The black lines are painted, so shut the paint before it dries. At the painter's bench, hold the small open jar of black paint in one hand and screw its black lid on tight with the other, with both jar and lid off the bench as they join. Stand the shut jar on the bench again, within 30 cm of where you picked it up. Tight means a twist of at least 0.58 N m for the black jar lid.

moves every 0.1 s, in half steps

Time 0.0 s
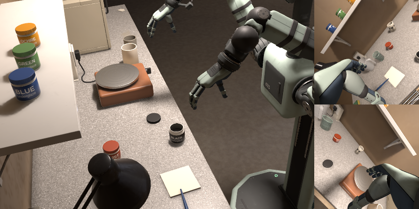C537 R494662595500600500403500475081t513490603i518589604m503590605r489590602e568634636 L528654467500600500596500526081t513510603i518411604m503411605r489410602e611630472

R502498500 L502498500
hold
Li501500500r500509501
R504500501 L504500501m501500500r500536496
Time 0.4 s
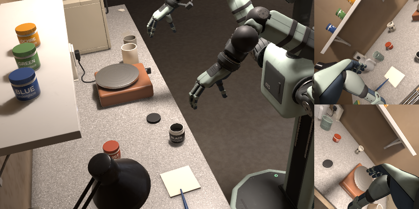C537 R494662595500600500403500475081t513490603i518589604m503590605r489590602e568634636 L528654467500600500596500526081t513510603i518411604m503411605r489412602e611630473

Li502500500m502500500r502554473
Lr502545457
Lr502522462
Lr501504480
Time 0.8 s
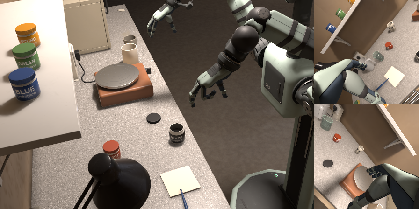C537 R494662595500600500403500475081t513490603i518589604m503590605r489590602e568634636 L528654467500600500596500526081t513510603i520411604m505411605r491467562e611630472

Lr500501493
Lr500500496
Lr500499496
Ri501500500r500491501
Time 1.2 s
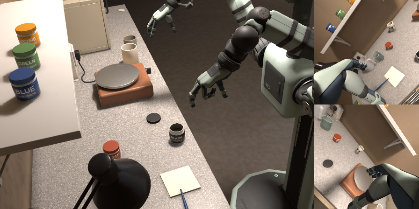C537 R494662595500600500403500475081t513490603i518589604m503590605r489590602e568634636 L528654467500600500596500526081t513511603i520411604m505411605r491467556e611630472

Rm501500500r500464495 Lr500499499
Ri502500500m502500500r502446473
Rr502456456
Rr502479460
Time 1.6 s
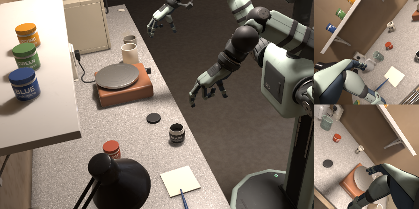C537 R494662595500600500403500475081t513490603i520589604m505590605r491534569e568634636 L528654467500600500596500526081t513511603i520411604m505411605r491466556e611630472

hold
hold
R502500498r500500497 L502500500
R499500494500496500500 L502506502504498503500
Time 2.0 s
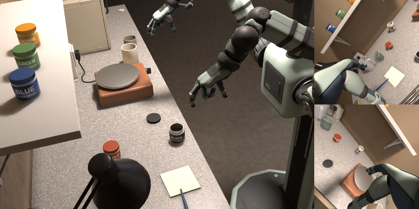C537 R494662595500600500403500474081t513489603i520589604m505590605r491533556e568634636 L528654467500600500596500526081t513511603i520411604m505411605r491466556e611630472

R497504485500490500500 L501514506509496506500
R492508468500480500500 L502528511516492509500
R487514453500472500500 L500544518524490513500
R480524437500466500500 L499560526529488518500
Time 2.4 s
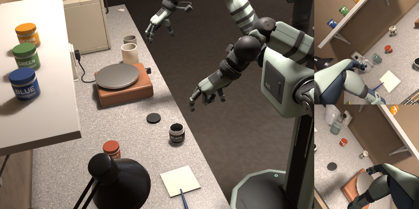C537 R492664589501600500407501462081t513489603i520589604m505590605r491533555e565635634 L527660470494599511595502531081t513511603i520411604m505411605r491466556e615635464

R476534426500464500500 L498572532531486518500
R473542419500464502500 L497580536533486519500
R474550417498462502500 L494586540533486519500
R474560424498462500500 L493588544533486519500
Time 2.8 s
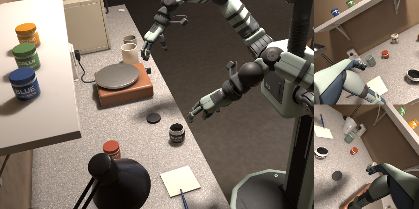C537 R485674570500600500423500436081t513489603i520589604m505590605r491533555e557638628 L525679478477591533590507543081t513511603i520411604m505411605r491466556e619648448

R477566430500464500500 L493586544531486518500
R480574437500464502500 L493588544531486518500
R480580445498464502500 L493588544533486519500
R483588454498464500500 L491588545533486519500
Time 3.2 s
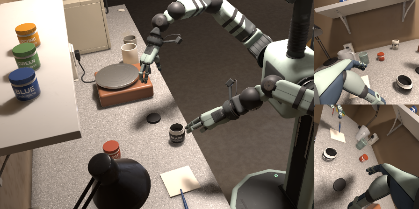C537 R481688558500600501440500420081t513489603i520589604m505590605r491533555e547645623 L522695487463580548585508552081t513511603i520411604m505411605r491466556e619660440

R487592461498464500500 L489586545531486518500e472554478
R490596469500462500500 L485588544531486518500
R492596478500464500500 L483584544531488518500
R497592485498464502500 L482580541531486518500
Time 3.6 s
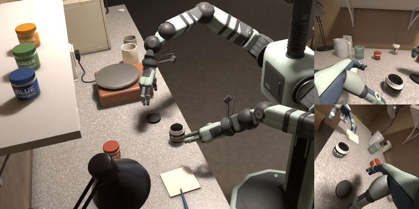C537 R478711550500600501466501406081t513489603i520589604m505590605r491533555e539654619 L518715497447559561578505563081t513511603i520411604m505411605r491466556e612670437

R498586491498464502500 L482572539531486518500
R500570498500466500500 L484556531529486518500
R500550498500472500500 L486540520524488515500
R502528498500482500500 L492522511516492509500
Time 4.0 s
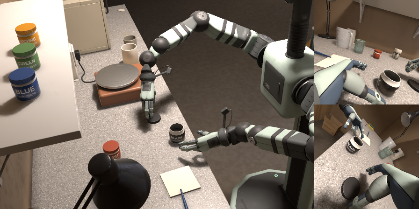C537 R477724549500600500486500401081t513489603i520589604m505590605r491533555e534662617 L514725503437542565572501569081t513511603i520411604m505411605r491466556e603683436

R504512501500490500500 L496508507509496506500
R504502503 L501500504
hold
hold
hold
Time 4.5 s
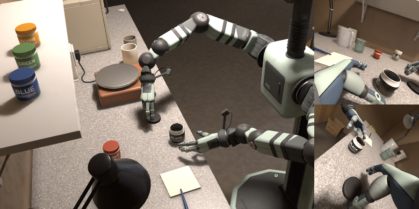C537 R477725549500600501491501400081t513489603i520589604m505590605r491533555e534663616 L514726504435538566571500570081t513511603i520411604m505411605r491466556e602685436

hold
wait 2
R505498503 L501496504
hold
hold
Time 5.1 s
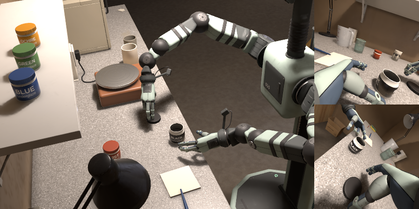C537 R478725549500600501491501400081t513489603i520589604m505590605r491533555e534663616 L513726504435538566571500570081t513511603i520411604m505411605r491466556e602685436

R502498502
hold
L502500502
R502504502 L496504509
R503510505t500502501i500497501m500498500 L488512518
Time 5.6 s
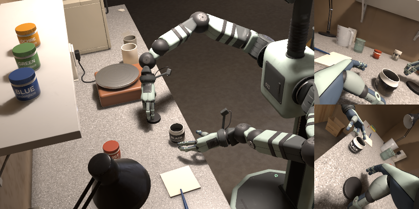C537 R478726550500600501491501400081t513489603i520589604m505590605r491533555e534663616 L513727505435538566571500570081t513511603i520411604m505411605r491466556e601685437

R503518505t500501500m500499500 L476518528
R501522504498498500500t500510503i500493502m500495501r500501499 L468520536t500498501i500503501m500502500
R501524504t500502501i500499500m500497500r500501500 L463516542t500497501i500504501
R501524504 L465512542t500486503i500509502m500507501r500500498e445510532
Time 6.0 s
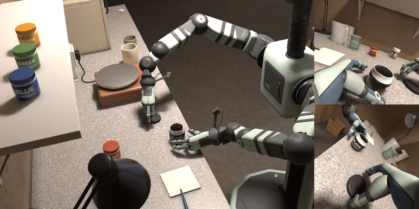C537 R478731550500600500491500400077t513495605i520584606m505585606r491534555e533665617 L505731513435538566571500570081t513508604i520414605m505412605r491466556e590686442

R504518503r500500501 L473506533500500502500t500499500i500501500m500502500r501500500e458510524
R504512501i500501500 L483502523t500501500r500500501
R504502499500500502500 L492498511r500500501
R504500501 Li500498500
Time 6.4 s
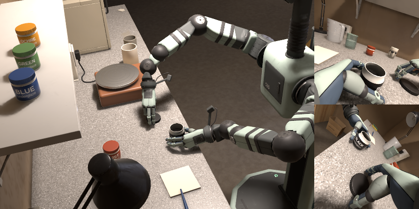C537 R478733550500600500491500400080t513493604i520586605m505585605r491534556e532667617 L502731517435537566571501570080t513507604i520415605m505414605r492466556e583687446

L502498500
hold
hold
R502502500
R502506500
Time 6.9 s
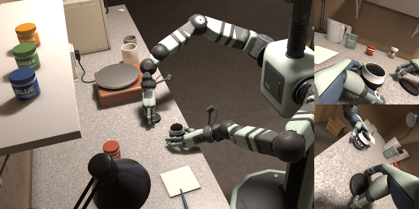C537 R478733550500600500491500400080t513493604i520586605m505585605r491534556e532667618 L502731517435537566571500570081t513507604i520414605m505414605r492466556e583687446

R502508500
R502508500
R502506500
R502506500
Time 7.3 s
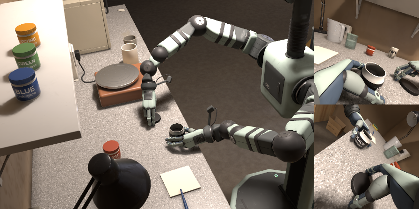C537 R478735550500600500491500400080t513493604i520586605m505585605r491534556e532667618 L502731517435537566571500570081t513507604i520414605m505414605r492466556e583687446

R504508501
R502498500
hold
R502498500
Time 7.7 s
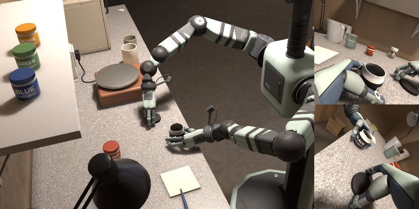C537 R478735550500600500491500400080t513493604i520586605m505586605r491534556e532668617 L502731517435537566571500570081t513507604i520414605m505414605r492466556e583687446

hold
hold
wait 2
R502496500t500502500i500499500m500498500 Lt500497500m500502500
Rt500505500i500496500m500495500 Lt500494500i500504500m500505500
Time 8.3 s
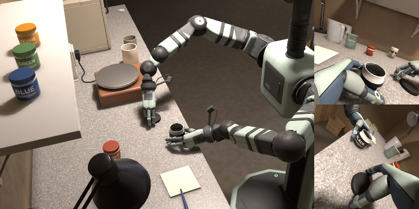C537 R478735550500600500491500400078t513494604i520585606m505585605r491534556e532667617 L502731517435537566571500570079t513506604i520414605m505415605r492466556e583687446

Rt500505500i500496500m500495500
Rt500505500i500496500m500495500 Lt500495500i500503500m500505500
Rt500505500i500496500m500495500 Lt500495500i500504500m500505500
Rt500505500i500496500m500495500 Lt500494500i500504500m500505500
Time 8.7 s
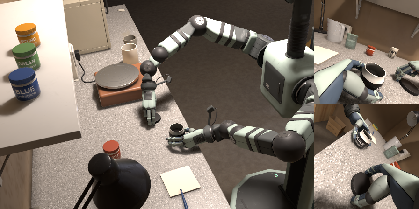C537 R478735550500600500491500400065t513501605i520579606m505578605r491534556e532667617 L502731517435537566571500570066t513499604i520420606m505421605r492466556e583687446

Rt500505500i500496500m500495500 Lt500494500i500504500m500505500
Rt500505500i500496500m500495500 Lt500499500i500503500m500505500
Rt500505500i500496500m500495500 Li500504500m500505500
Rt500505500i500496500m500495500 Lm500505500
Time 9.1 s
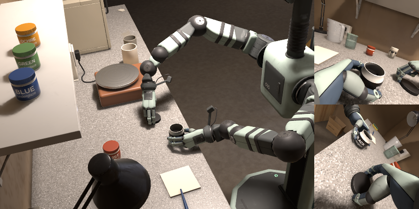C537 R478735550500600500491500400056t513505604i520574606m505573605r491534556e532667617 L502731517435537566571500570059t513497604i520425606m505427605r492466556e583687446

Rt500499500i500496500m501500500 Li500503500m500499500
R504498503t500499500i500501500m500501500 Li500504500
Rt500514499i500495500m500494499r500500499 Lm500498500
Rt502529496i499489500m500487498r500500497 Li500504500
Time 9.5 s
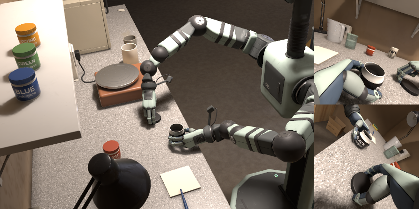C537 R478735550500600500491500400053t513507604i520573606m505572605r491534555e532667618 L502731517435537566571500570058t513498604i520428606m505425605r492466556e583687446

Rt503537491i499481498m500481496 Li500504500
Lt500493501i500502500m500503500
Rt502535491i498479497m499480495r500500498 Lt501478499i499508500m500510499r500500498
Rr500500498 Lt502465494i499514498m500516497
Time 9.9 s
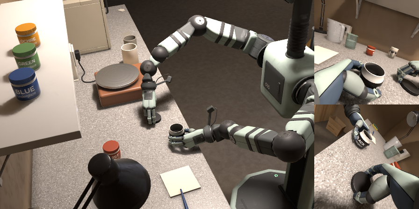C537 R478735550500600500491500400051t513509605i520573605m505571605r491534553e532667618 L502731517435537566571500570054t513495605i520429606m505427605r492466555e583687446

Rr500500498 Lt502464492i499518497m500517496r500500497
Lt502465491i499521496m499519495
Rt503536490r500500498 Lr500500498
Lr500500498
Lr500500498
Rr500501498
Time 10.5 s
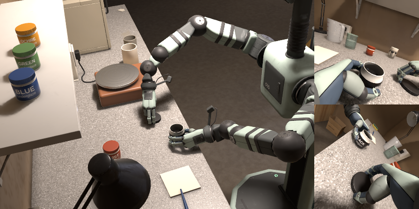C537 R478735550500600500491500400050t513508605i520572605m504571605r491535548e532667618 L502731517435537566571500570051t513492604i520430605m505428605r492466550e583687446

Lt503465492m500518496r500500498
hold
L502500498
Rt502536490r500501499 Lr500499498
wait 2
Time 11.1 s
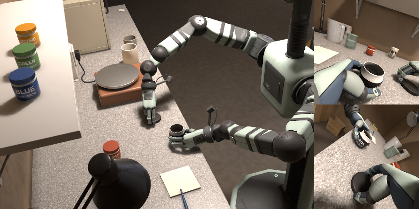C537 R478735550500600500491500400050t513508605i520572605m504571605r491536547e532667618 L502731516435537566571500570051t513493604i520430605m506428605r492465548e584687446

R502492500 L502496500500504500500
R502484500500496500500 L502490500500512500500r500499499
R504470501500488500500 L500482500500522500500
R506456499500480500500 L498474500500530502500
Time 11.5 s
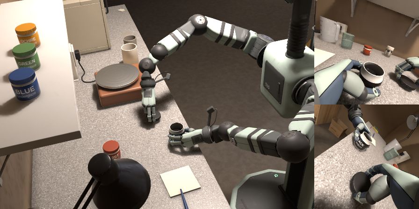C537 R478731550500600500497500400050t513508605i520572605m504571605r491536547e532666617 L502729517443538573579500562051t513493604i520430605m506428605r492464547e586686444

R511444498500470500500 L497466504500536502500
R515440499500462500500 L496462507500538500500
R518436500500458500500 L493462517500538500500
R523438498500458500500 L491466527500540500500
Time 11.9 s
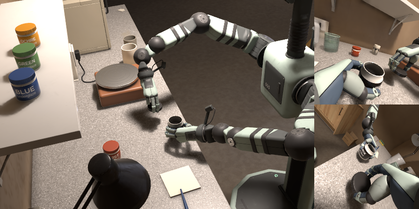C537 R481718550500600500524500403050t513508605i520572605m504571605r491536547e534662611 L501722519464537585592500539051t513493604i520430605m506428605r492464547e590682442

R527438495500458500500 L491472537500540500500
R534442494500460500500 L490480541500540500500
R538446493500460500500 L487486542500540502500
R543452490500458500500 L487492544500540502500
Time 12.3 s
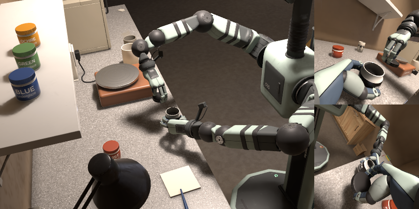C537 R487706548500600499552500415050t513508605i520572605m504571605r491536547e536657605 L499719528490538592599501510051t513493604i520430605m506428605r492464547e585680446

R545466487500458500500 L487496544500540500500
R542482484500458498500 L487498544500538500500
R531496488500458498500 L487498546500538500500
R518506493500458500500 L487500546500540500500
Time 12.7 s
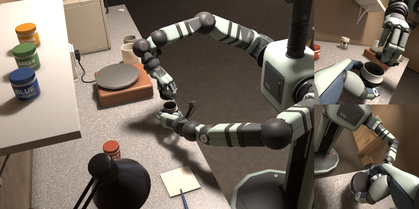C537 R494703545500600500575500434050t513509605i520572605m504571605r491536547e537656599 L497719537517538591598500482051t513493604i520430605m506428605r492464547e575681454

R508508500500460500500 L487500544500540500500
R504504503500460500500 L490500541500538500500
R504500503500462500500 L491498533500534500500
R504500501500468500500 L493498523500530502500
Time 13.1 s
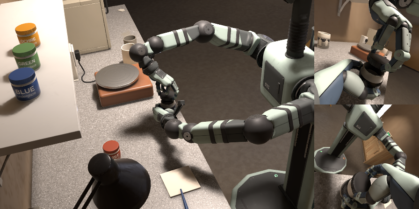C537 R494704545500600500591500458050t513509605i520572605m504571605r491536547e536662591 L495719544540537583590500456051t513493604i520430605m506428605r492464547e566685465

R506500501500478500500 L497500514500520502500
R506498501500488500500 L500498508500510500500
R505498503 L504496503500504500500
hold
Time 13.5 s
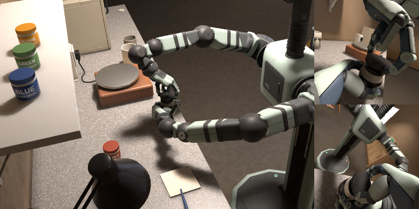C537 R494704545500600500594500465050t513509605i520572605m504571605r491536547e535665588 L495719546547538580586500450051t513493604i520430605m506428605r492464547e562688470

R505500503
hold
Lt504465492
Rt501536490m501482495
hold
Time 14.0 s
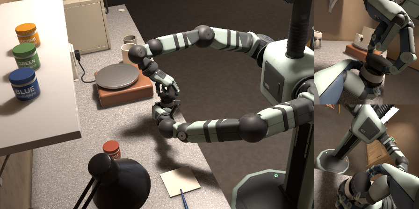C537 R494704545500600500594500465050t512508605i520572605m505571605r491536547e535665588 L495719545546538580587500450051t513493604i520430605m506428605r492464547e562688470

hold
hold
hold
R507500504
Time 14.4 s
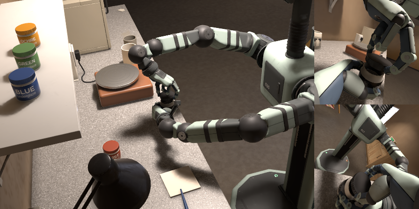C537 R494704545500600500594500465050t510508604i520572605m505571605r491536547e535665588 L495719545546538580587500450051t513493604i520430605m506428605r492464547e562688470

Rt505536491m500481496
hold
hold
hold
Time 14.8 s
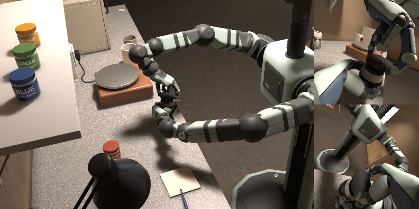C537 R495704545500600500594500465050t511508605i520572605m506571605r491536547e535665588 L495719545546538580587500450051t513493604i520430605m506428605r492464547e562688470

R504500501
R502502500
R500506500
R500508502
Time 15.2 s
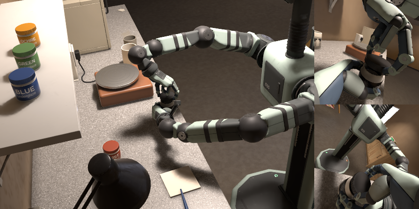C537 R494705545500600500594500465050t511508605i520572605m506571605r491536547e535666587 L495719545546538580587500450051t513493604i520430605m506428605r492464547e562688470

R504508503
R505506503t505536490
R505504503
R504506503
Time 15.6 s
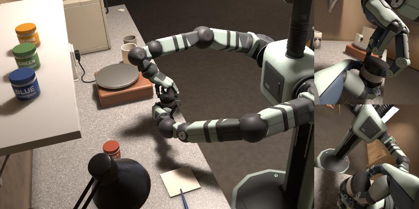C537 R494706545500600500594500465050t513508605i520572605m505570605r491536547e535666588 L495719546546538580587500450051t513493604i520430605m506428605r492464547e562688470

R504506501
R506504501
R506504501
R505504503
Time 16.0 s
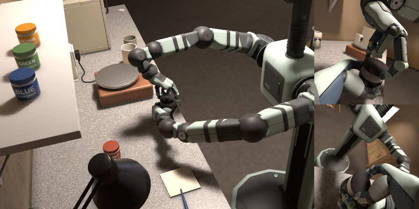C537 R494708544500600500594500465050t514508605i520572605m505570605r491536547e535667588 L495719545546538580587500450051t513493604i520430605m506428605r492464547e562688470

R505506503
R505504503
R505504503
R504506503
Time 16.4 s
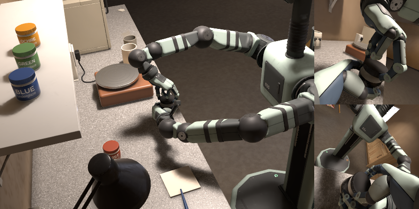C537 R494708545500600500594500465050t513508604i520572605m505570605r491536547e535666588 L495719545546538580587500450051t513493604i520430605m505428605r492464547e562688470

R504508503
R506508501
R505496503 L502498500
hold
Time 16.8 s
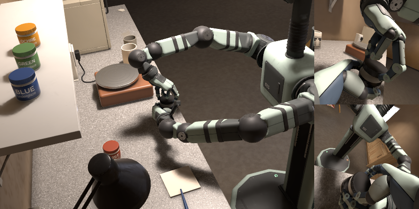C537 R494708545500600500594500465050t513508604i520572605m505570605r491536547e535666588 L495719546546538580587500450051t514493604i520430605m505429605r492464547e562688470

hold
L504498501
hold
hold
hold
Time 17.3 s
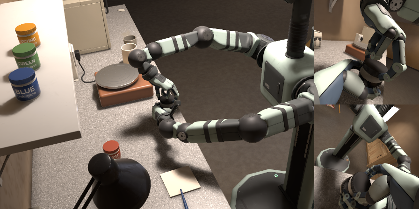C537 R494709545500600500594500465050t513508604i520572605m505570605r491536547e534667588 L495719546546538580587500450051t514493604i520430605m505429605r492464547e562688470

R504496501
R502496498
hold
R502500498
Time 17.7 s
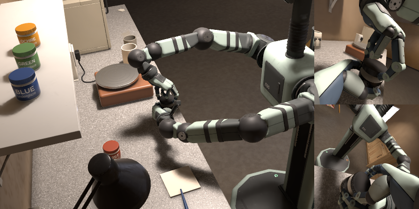C537 R493708544500600500594500465050t514508604i520572605m505570605r491536547e534668587 L495719546546538580587500450051t514493604i520430605m505429605r492464547e562688470

R504502501
R506504501
R505504503
R505504503
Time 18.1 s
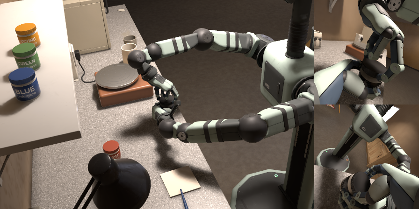C537 R493709544500600500594500465050t514508604i520572605m505570605r491536547e534668587 L495719546546538580587500450051t514493604i520430605m505429605r492464547e562688470

R505506503t501536490
R504506503 Lt502461489i498521496m499521495
R504504503
R505506503
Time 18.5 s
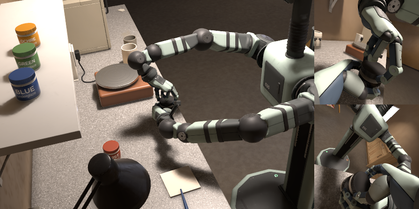C537 R493710544501600500594499465050t513508604i520572605m505570605r491536547e534669587 L495719545546538580587500450050t512492604i519430605m505429605r492464547e562688470

R505506503
R504506501
R506498501 L504498501
R505498503
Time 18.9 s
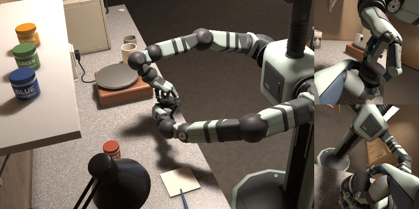C537 R493710544501600500594500465050t513508604i520572605m505570605r491536547e534668587 L495720546546538580587500450050t511492604i519430605m505428605r492464547e562688470

hold
hold
hold
hold
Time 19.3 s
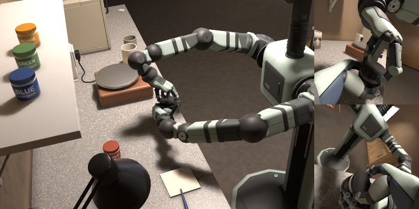C537 R493710544500600500594500465050t513508604i520572605m505570605r491536547e534668588 L495720546546538580587500450050t512492604i519430605m505428605r492464547e562688470

hold
hold
hold
R504500501500514500500 L504498501500492500500
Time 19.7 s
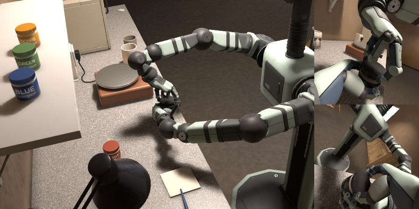C537 R493710544501600500594500465050t513508604i520572605m505570605r491536547e534668588 L495720546546538580587500450050t512492604i519430605m505428605r492464547e562688470

R504500501500530500500 L504496499500482500500
R506498501500546502500 L506494499500472500500
R505496503500554502500 L508494500500468500500
R505498503500562500500 L509496498500464500500
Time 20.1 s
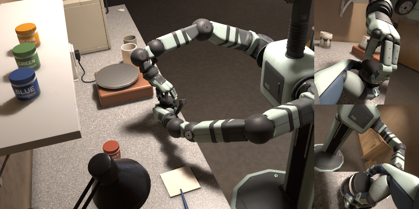C537 R493710544500600500579500439050t511508604i520572605m506571605r491536547e535660597 L495719545532538587594500466050t511492604i519430605m505428605r492464547e567684464

R504500501500566500500 L507496497500462500500
R502500500500566500500 L507496497500460500500
R502498502500566500500t506536491 L506496499500460500500
R502498502500568502500 L506496499500460500500
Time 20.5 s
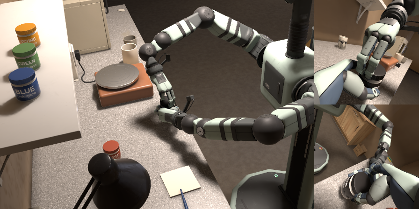C537 R494710544501600500543500410050t510508604i520572605m506571605r491536547e538654609 L495719545506538592600500493050t512492604i519430605m504428605r492464547e572680459

R502500502500568502500 L506496499500460500500
R502500500498566502500 L507496497500462500500
R502500500498566500500e511494539 L506496499500462500500
R502500500500568500500 L506496499500460502500
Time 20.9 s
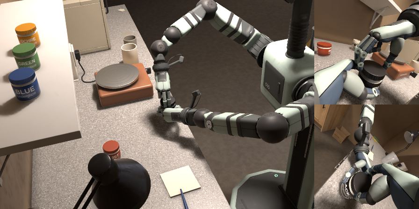C537 R494710544500600500495500400050t512508604i520572605m506570605r491536547e542650620 L495719545481538591598499521050t511492604i519430605m505428605r492464547e573677457

R502500502500568500500 L506496501500460502500
R502500500500568502500 L506496501500460500500
R500500500500564502500t505537490 L504496501500462500500
R500500500500548500500 L504496501500472500500
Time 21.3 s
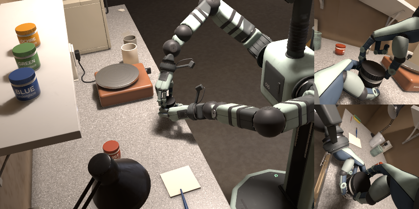C537 R494710544500600500450500414050t513508604i520572605m506570605r491536547e546646622 L495719544456538581588500547050t512492604i519430605m504428605r492464547e571675461

R500500500500532500500e500498490 L504496501500480500500
R500500500500524500500 L504498501500486500500
R502502500500522500500 L504498503500488500500
R502500500500522500500 L504498503500488500500
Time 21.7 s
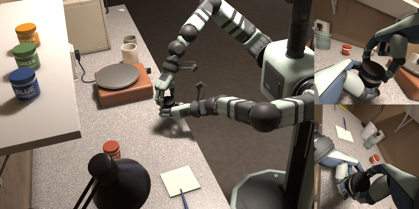C537 R493710544500600500433500426050t514508604i520572605m506570605r491536547e547645621 L495719544447538576582500557050t512492604i519430605m504428605r492464547e569673465

R502500498500522500500 L504496501500486500500
R502500498500520500500 L504498501500486500500
R502500498500520500500 L504498501500488500500
R502500498500522500500 L504498503500488500500
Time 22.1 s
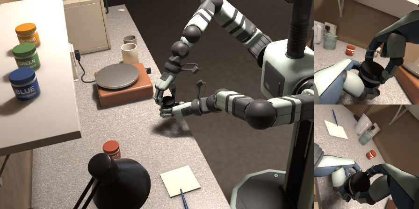C537 R494710544500600499422500437050t514508604i520571605m506570605r491536547e547644618 L495719544440538571576500565050t512492604i519430605m504428605r492464547e566674469

R500500498500522500500 L504498503500486500500
R502500498500520500500 L504498503498486500500
R502500498500520500500 L504498503498488500500
R500500498500520500500 L504498503500488500500e484506529
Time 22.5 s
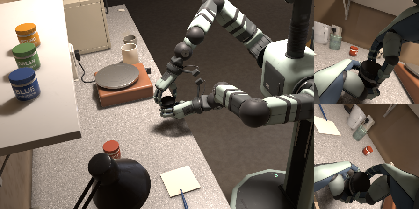C537 R494710545500600499413500450050t514508604i520571605m506570605r491536547e549642615 L495719544434538565570500571050t512492604i519430605m504428605r492464547e563676473

R500502498500518500500t502537490m500483495 L504500503500488500500
R502500498500518500500 L504498503500488500500
R502500498500518500500 L504498503500488500500
R500500498500518500500 L504498501500488500500
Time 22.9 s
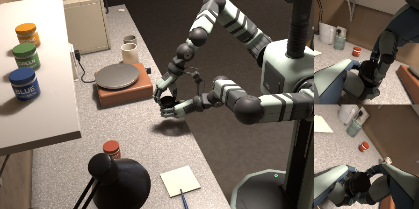C537 R494710545500600499407500462050t513507604i520571605m506569605r491536547e549641611 L494719544429538559564500577050t512491604i519430605m504428605r492464547e560677480

R500502498500518500500 L504500501498490500500
R500500498502522500500 L506502509500490500500e489478555
R503500496500526500500 L507500507500486500500e499430586
R503498496500520502500i498483498m499484496 L506496501498486500500i499523496m500522494e505430578
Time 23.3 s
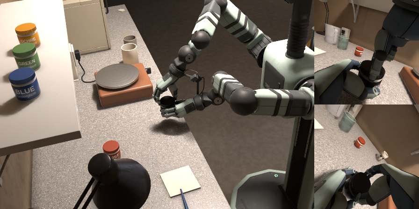C537 R494710545500600500403501475051t511506604i520570605m506569605r491536547e550640607 L495719545426538555559499581050t513491604i519429605m504428606r492464547e558672490

R502498498500510502500 L505494497498490500500
R501500496500502500500 L503498496
hold
Rt507538490
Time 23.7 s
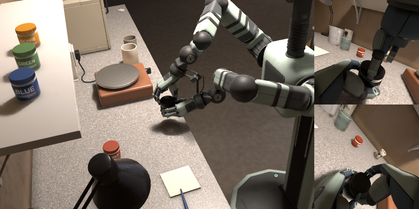C537 R494710545500600500402500481050t511507604i520570605m505569605r491536547e550640605 L495719544423538551555500584050t513491604i519429605m504428606r492464547e559668495

R502502498500508500500
R504500501500520500500
R506500499500528500500
R507502497500532500500 Lt501463490
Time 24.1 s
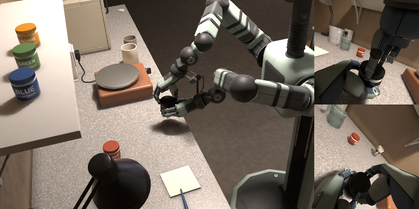C537 R494710545500600500400500493051t513507604i520571605m505569605r491536547e551639601 L495719544423538551555500584050t513491604i519429605m504428606r492464547e559668495

R505502497500532500500
R504502499500530498500e498512461
R504500499500526498500
R504500499500524498500
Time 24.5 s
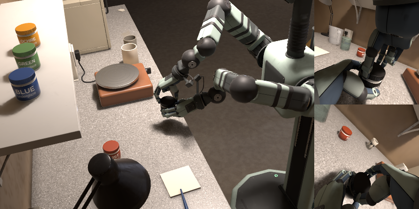C537 R494710545500600500401500514050t510507604i520571605m506570605r491536547e552640594 L495719544423538551555500584050t511492604i519430605m505428606r492464547e559668495

R502500498500520500500e511500464
R504500499500518500500
R504500499500518500500t511538490 L502498500500498502500
R502500500500518498500e508504469
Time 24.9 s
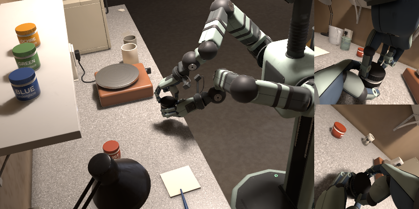C537 R494710544499600500404499527050t508508604i521570605m506570605r491536547e554640589 L495719544423538551555500583050t511492604i519430605m505428606r492464547e559668495

R502500500500514498500t513538490i496482497m499482495 L502498500t504462489m500522494
R502498498500510500500
R502500500500510500500t514538490
hold
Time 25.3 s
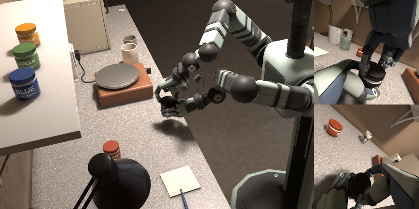C537 R494710544499600500405499533050t508507604i520570605m506570605r491536547e555640586 L495719544423538551555500583050t511492604i519431605m505429606r492464547e559668494

R502500500500508498500t516538490i497483498
R502500500500508500500
R502500500500510500500 Lt505461490
hold
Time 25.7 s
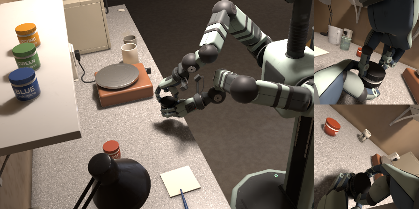C537 R494710544499600500407499536051t509507604i520570605m506570605r491536547e556640585 L495719544423539552556500583050t511492604i520431605m505429606r492464547e559668494

R502500500500508498500t516539489
R502500500498510498500
R502500500498510500500
R502500500500510500500
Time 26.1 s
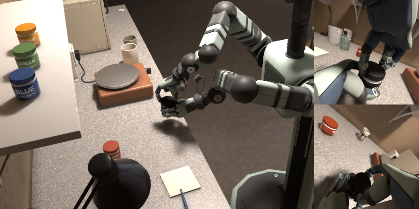C537 R495710544500600500408500540051t510507604i520570605m506570605r491536547e556641584 L495719544424539552556500583050t511492604i520431605m505429606r492464547e559668494

hold
R502500500500510500500t517539489m498482496
hold
R500500500498510498500
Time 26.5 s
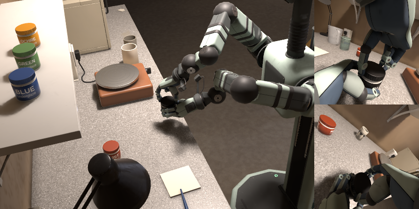C537 R495710544499600500410499543051t510507604i520570605m506570605r491536547e556641582 L495719544424539552556500583049t511492604i520432605m505429606r492464547e559668494

R502498500500498500500 L504498501500500500500
hold
hold
hold
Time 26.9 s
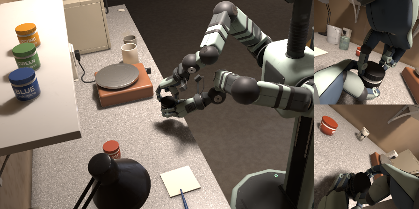C537 R495710544499600501409499540051t513507604i519571605m505570605r491536547e556641583 L495719544425539553558499582049t512492604i520432605m505429606r492464547e560667492

hold
hold
hold
hold
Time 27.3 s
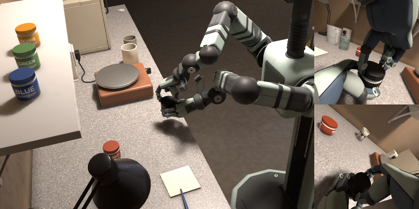C537 R495710544499600501409499540051t513507604i519571605m505570605r491536547e556641583 L495719544425539553558499582049t512492604i520432605m505429606r492464547e560667492

hold
hold
hold
hold
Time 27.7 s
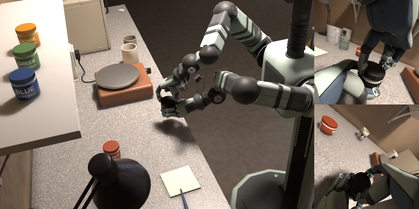C537 R495710544499600501409499540051t513507604i519571605m505570605r491536547e556641583 L495719544425539553558499582049t512492604i520432605m505429606r492464547e560667492

hold
R502498500500500500500
hold
hold
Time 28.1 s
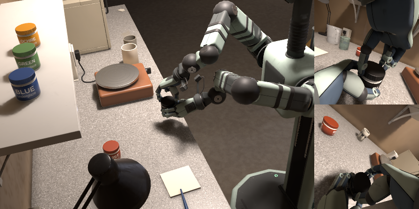C537 R495710544499600501408499539051t513507604i519571605m505570605r491536547e556640583 L495719544425539553558499582049t512492604i520432605m505430606r492464547e560667492

hold
Rt509525496i498489499m499490498
Rt502504500i500498500m500498500
Rt500499500i500501500m500501500
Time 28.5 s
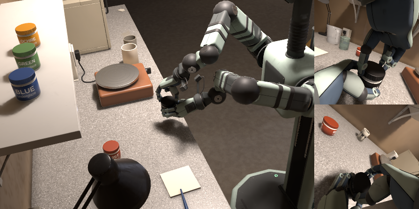C537 R495710544499600501408499539052t512506604i520571605m505570605r491536547e556640583 L495719544425539553557499582049t512492604i520432605m505429606r492464547e560667492

hold
Rt502500500i500501500m500501500
Ri500501500m500501500
Rt503497500i500505500m500504500
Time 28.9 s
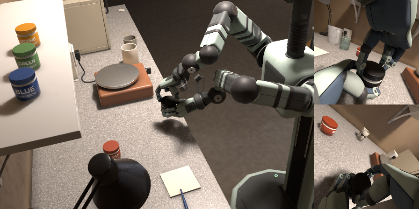C537 R495710544499600501408499540056t512503604i520572605m505572605r491536547e556641583 L495719544424539552556499583049t513492604i520431605m505430606r492464547e559668493

Rt502494500i500508500m500507500r500499503
Rt502492500i500509500m500509500r500499504
Rt500496500i500505500m500506500r500499504
Rt499500500i500501500m500502500r500499505
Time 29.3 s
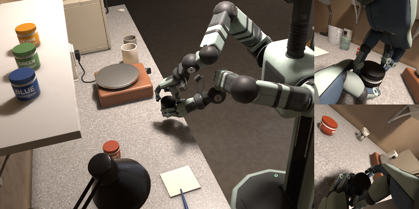C537 R495710544499600501409499540072t514496604i520582605m505580605r491535550e556641583 L495719544424539552556499583049t513492604i520431605m505430606r492464547e559668494

Rr500499504
R504496501t499498500i500502500m500503500r500499504
R502488502500502500500t500495500i500505500m500506500 Lt502461489
R501472506500504500500t500495500e518490493
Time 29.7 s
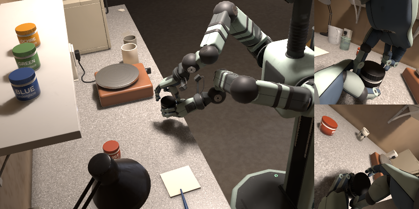C537 R495709544499600501409499541076t513495604i520584605m505583605r491534555e556640583 L495719544424539552556500583049t513492604i520431605m505430606r492464547e559668494

R499454514e529478498
R500440529e535470509 L504498499
R498436549e531468529 L505498493500502500500e504494491
R495442564e522472543 L507498485500504502500e512484482
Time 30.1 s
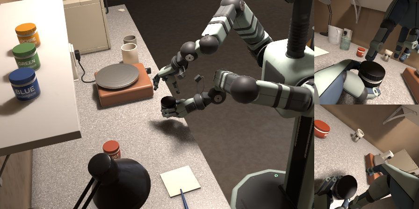C537 R494698550499600501409499542081t513492604i520586605m505586605r491534556e563634585 L495719543424539552556500583049t513492604i520431605m505430606r492464547e560667493

R493454576 L509496473500506502500e517478467
R492464582 L514500460500508500500e523480445
R491472584 L516500450500508500500e527490428
R492478582 L517502444500508502500
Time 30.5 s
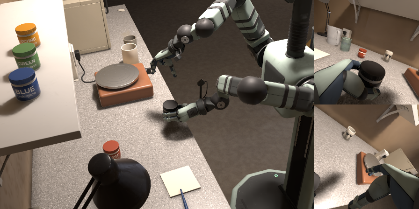C537 R492691565500600500409499542081t513492604i520586605m505586605r491534556e566629598 L497719537426538555560500580049t513492604i520431605m505430606r492464547e564663483

R494484582e499496565 L518504442500508502500
R495488576e496500560 L519506445500508500500
R496492560 L519512447500508500500
R498494540 L518520451502508502500t501461489
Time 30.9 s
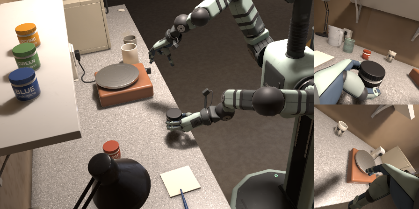C537 R491688581500600500409500542081t513492604i520586605m505586605r491534556e567629611 L500721526429538559564500576049t513492604i520431605m505430606r492464547e573662467

R501498516 L515530456502508502500
R501498504 L511534465500508502500
L506536479500506502500
L504530491500506500500e493522495
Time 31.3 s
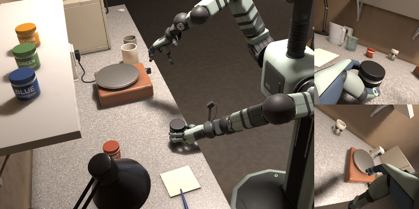C537 R490688584500600501409499542081t513492604i520586605m505586605r491534556e567629613 L502729517432537563569501573049t512492604i520432605m505430606r492464547e577664461

L502518498
L502508500
hold
L502502502502500500500
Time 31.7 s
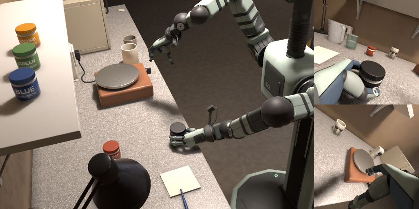C537 R490688584500600501409499542081t513492604i520586605m505586605r491534556e567628612 L502731516433537564570501572049t513492604i520432605m505430606r492464547e576666460

hold
hold
L504502503500500500500
hold
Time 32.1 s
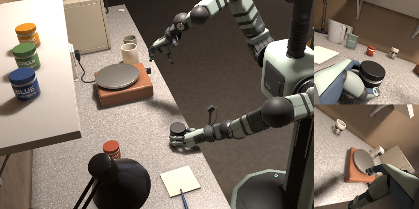C537 R490688584500600501409499542081t513492604i520586605m505586605r491534556e567628612 L502731516433537565570501572049t513492604i520432605m505430606r492464547e576666460

R500498502
R498498500
R500500500
R502500500
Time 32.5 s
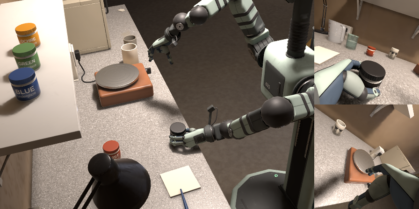C537 R490688584500600501409499542081t513492604i520586605m505586605r491534556e566629612 L502731516433537564570501572049t513492604i520432605m505430606r492464547e576666460

hold
L502498500
hold
hold
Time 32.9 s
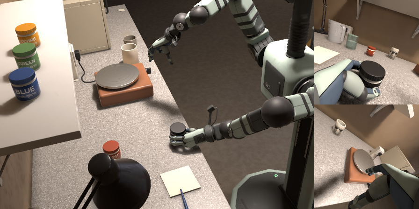C537 R490688584500600501409499542081t513492604i520586605m505586605r491534556e567629612 L502731516433537564570501572049t512492604i520432605m505430606r492464547e576666460

hold
Lt500463490i499520496m499520494
Lt499481498i499510499m500510498
Lt501500500i499500500m500501500
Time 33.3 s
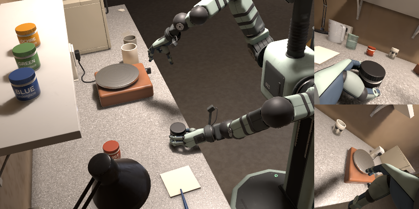C537 R490688584500600501409499542081t513492604i520586605m505586605r491534556e567629612 L502731516433537565570501572049t512492604i520432605m505430606r492464547e576666460

Lt500501500i499499500m500499500
Li500499500
Lt500499500i500499500m500499500
Lt501500500i500499500m500499500
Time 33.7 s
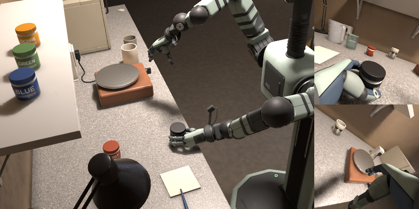C537 R490688584500600501409499542081t513492604i520586605m505586605r491534556e567628612 L502731516433537565570501572054t512496604i520430605m506428606r492464547e576666460

Lt500504500i500495500m500495500r500500501
Lt501507500i500490500m500492500r500501502
Lt500509500i500489500m500490499r500502507
Lm500492499r500502507
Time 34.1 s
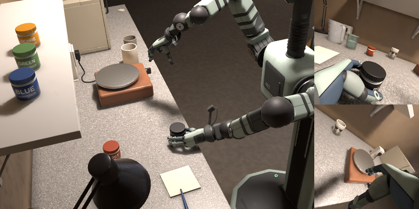C537 R490688584500600501409499542081t513492604i520586605m505586605r491534556e567628612 L502731516433537565570501572069t513502604i520420606m506420606r492465549e576666460

Lt500503500m500496499
Lt500500501m499500500
L507500495t500502500i500497500m500498500r500500502
L517498487t500505499i500495499m500494500r500500502
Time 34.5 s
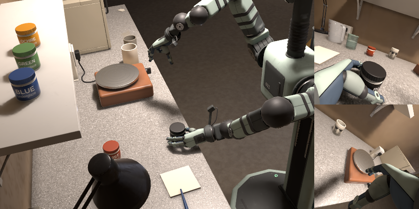C537 R490688584500600501409499542081t513492604i520586605m505586605r491534556e567628612 L503731516433537565570501572077t512505605i520416605m505416605r492466555e577666460

L532492472i500495499r500500501
L547480458t500504499
L553468451
L553456449
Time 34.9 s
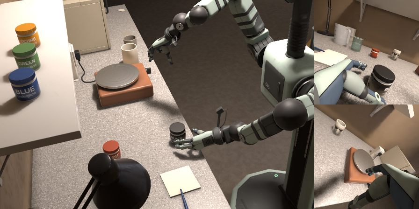C537 R490688584500600501409499542081t513492604i520586605m505586605r491534556e567628612 L511727508433537564570501572081t512511603i520411604m506411605r492466556e586663453

L549448457
L542442465
L529450475
L519464485
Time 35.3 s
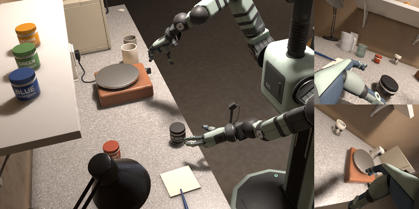C537 R490688584500600501409499542081t513492604i520586605m505586605r491534556e566629612 L519718501433537565570501572081t512511603i520411604m506410605r492466556e603656447

L509480494
hold
hold
hold
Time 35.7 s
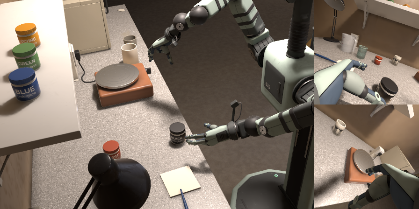C537 R490688584500600501409499542081t513492604i520586605m505586605r491534556e566629612 L520714499433537565570501572081t512511603i520411604m506410605r492466556e606653447

hold
hold
hold
L502498502
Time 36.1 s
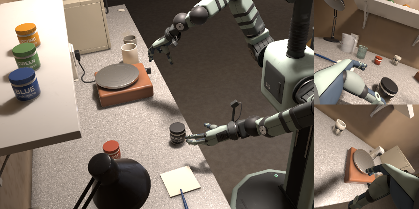C537 R490688584500600501409499542081t513492604i520586605m505586605r491534556e566629612 L520714499433537564570501572081t512511603i520411604m506410605r492466556e606653447

hold
hold
L502498502
hold
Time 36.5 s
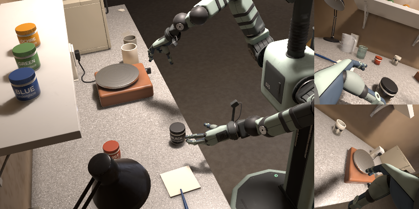C537 R490688584500600501409499542081t513492604i520586605m505586605r491534556e566629612 L520714499433537565570501572081t512511603i520411604m506410605r492466556e606653447

hold
hold
hold
hold
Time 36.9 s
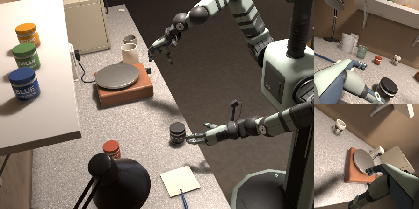C537 R490688584500600501409499542081t513492604i520586605m505586605r491534556e566629612 L520714499433537564570501572081t512511603i520411604m506410605r492466556e606653447

hold
hold
hold
hold
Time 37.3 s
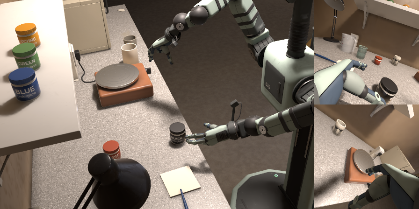C537 R490688584500600501409499542081t513492604i520586605m505586605r491534556e566629612 L520714499433537564570501572081t512511603i520411604m506410605r492466556e606653447

hold
hold
hold
hold
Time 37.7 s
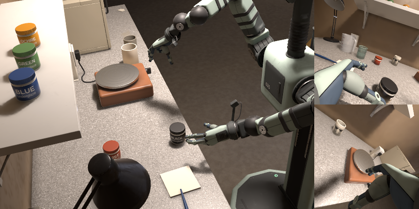C537 R490688584500600501409499542081t513492604i520586605m505586605r491534556e566629612 L520714499433537564570501572081t512511603i520411604m506410605r492466556e606653447

done
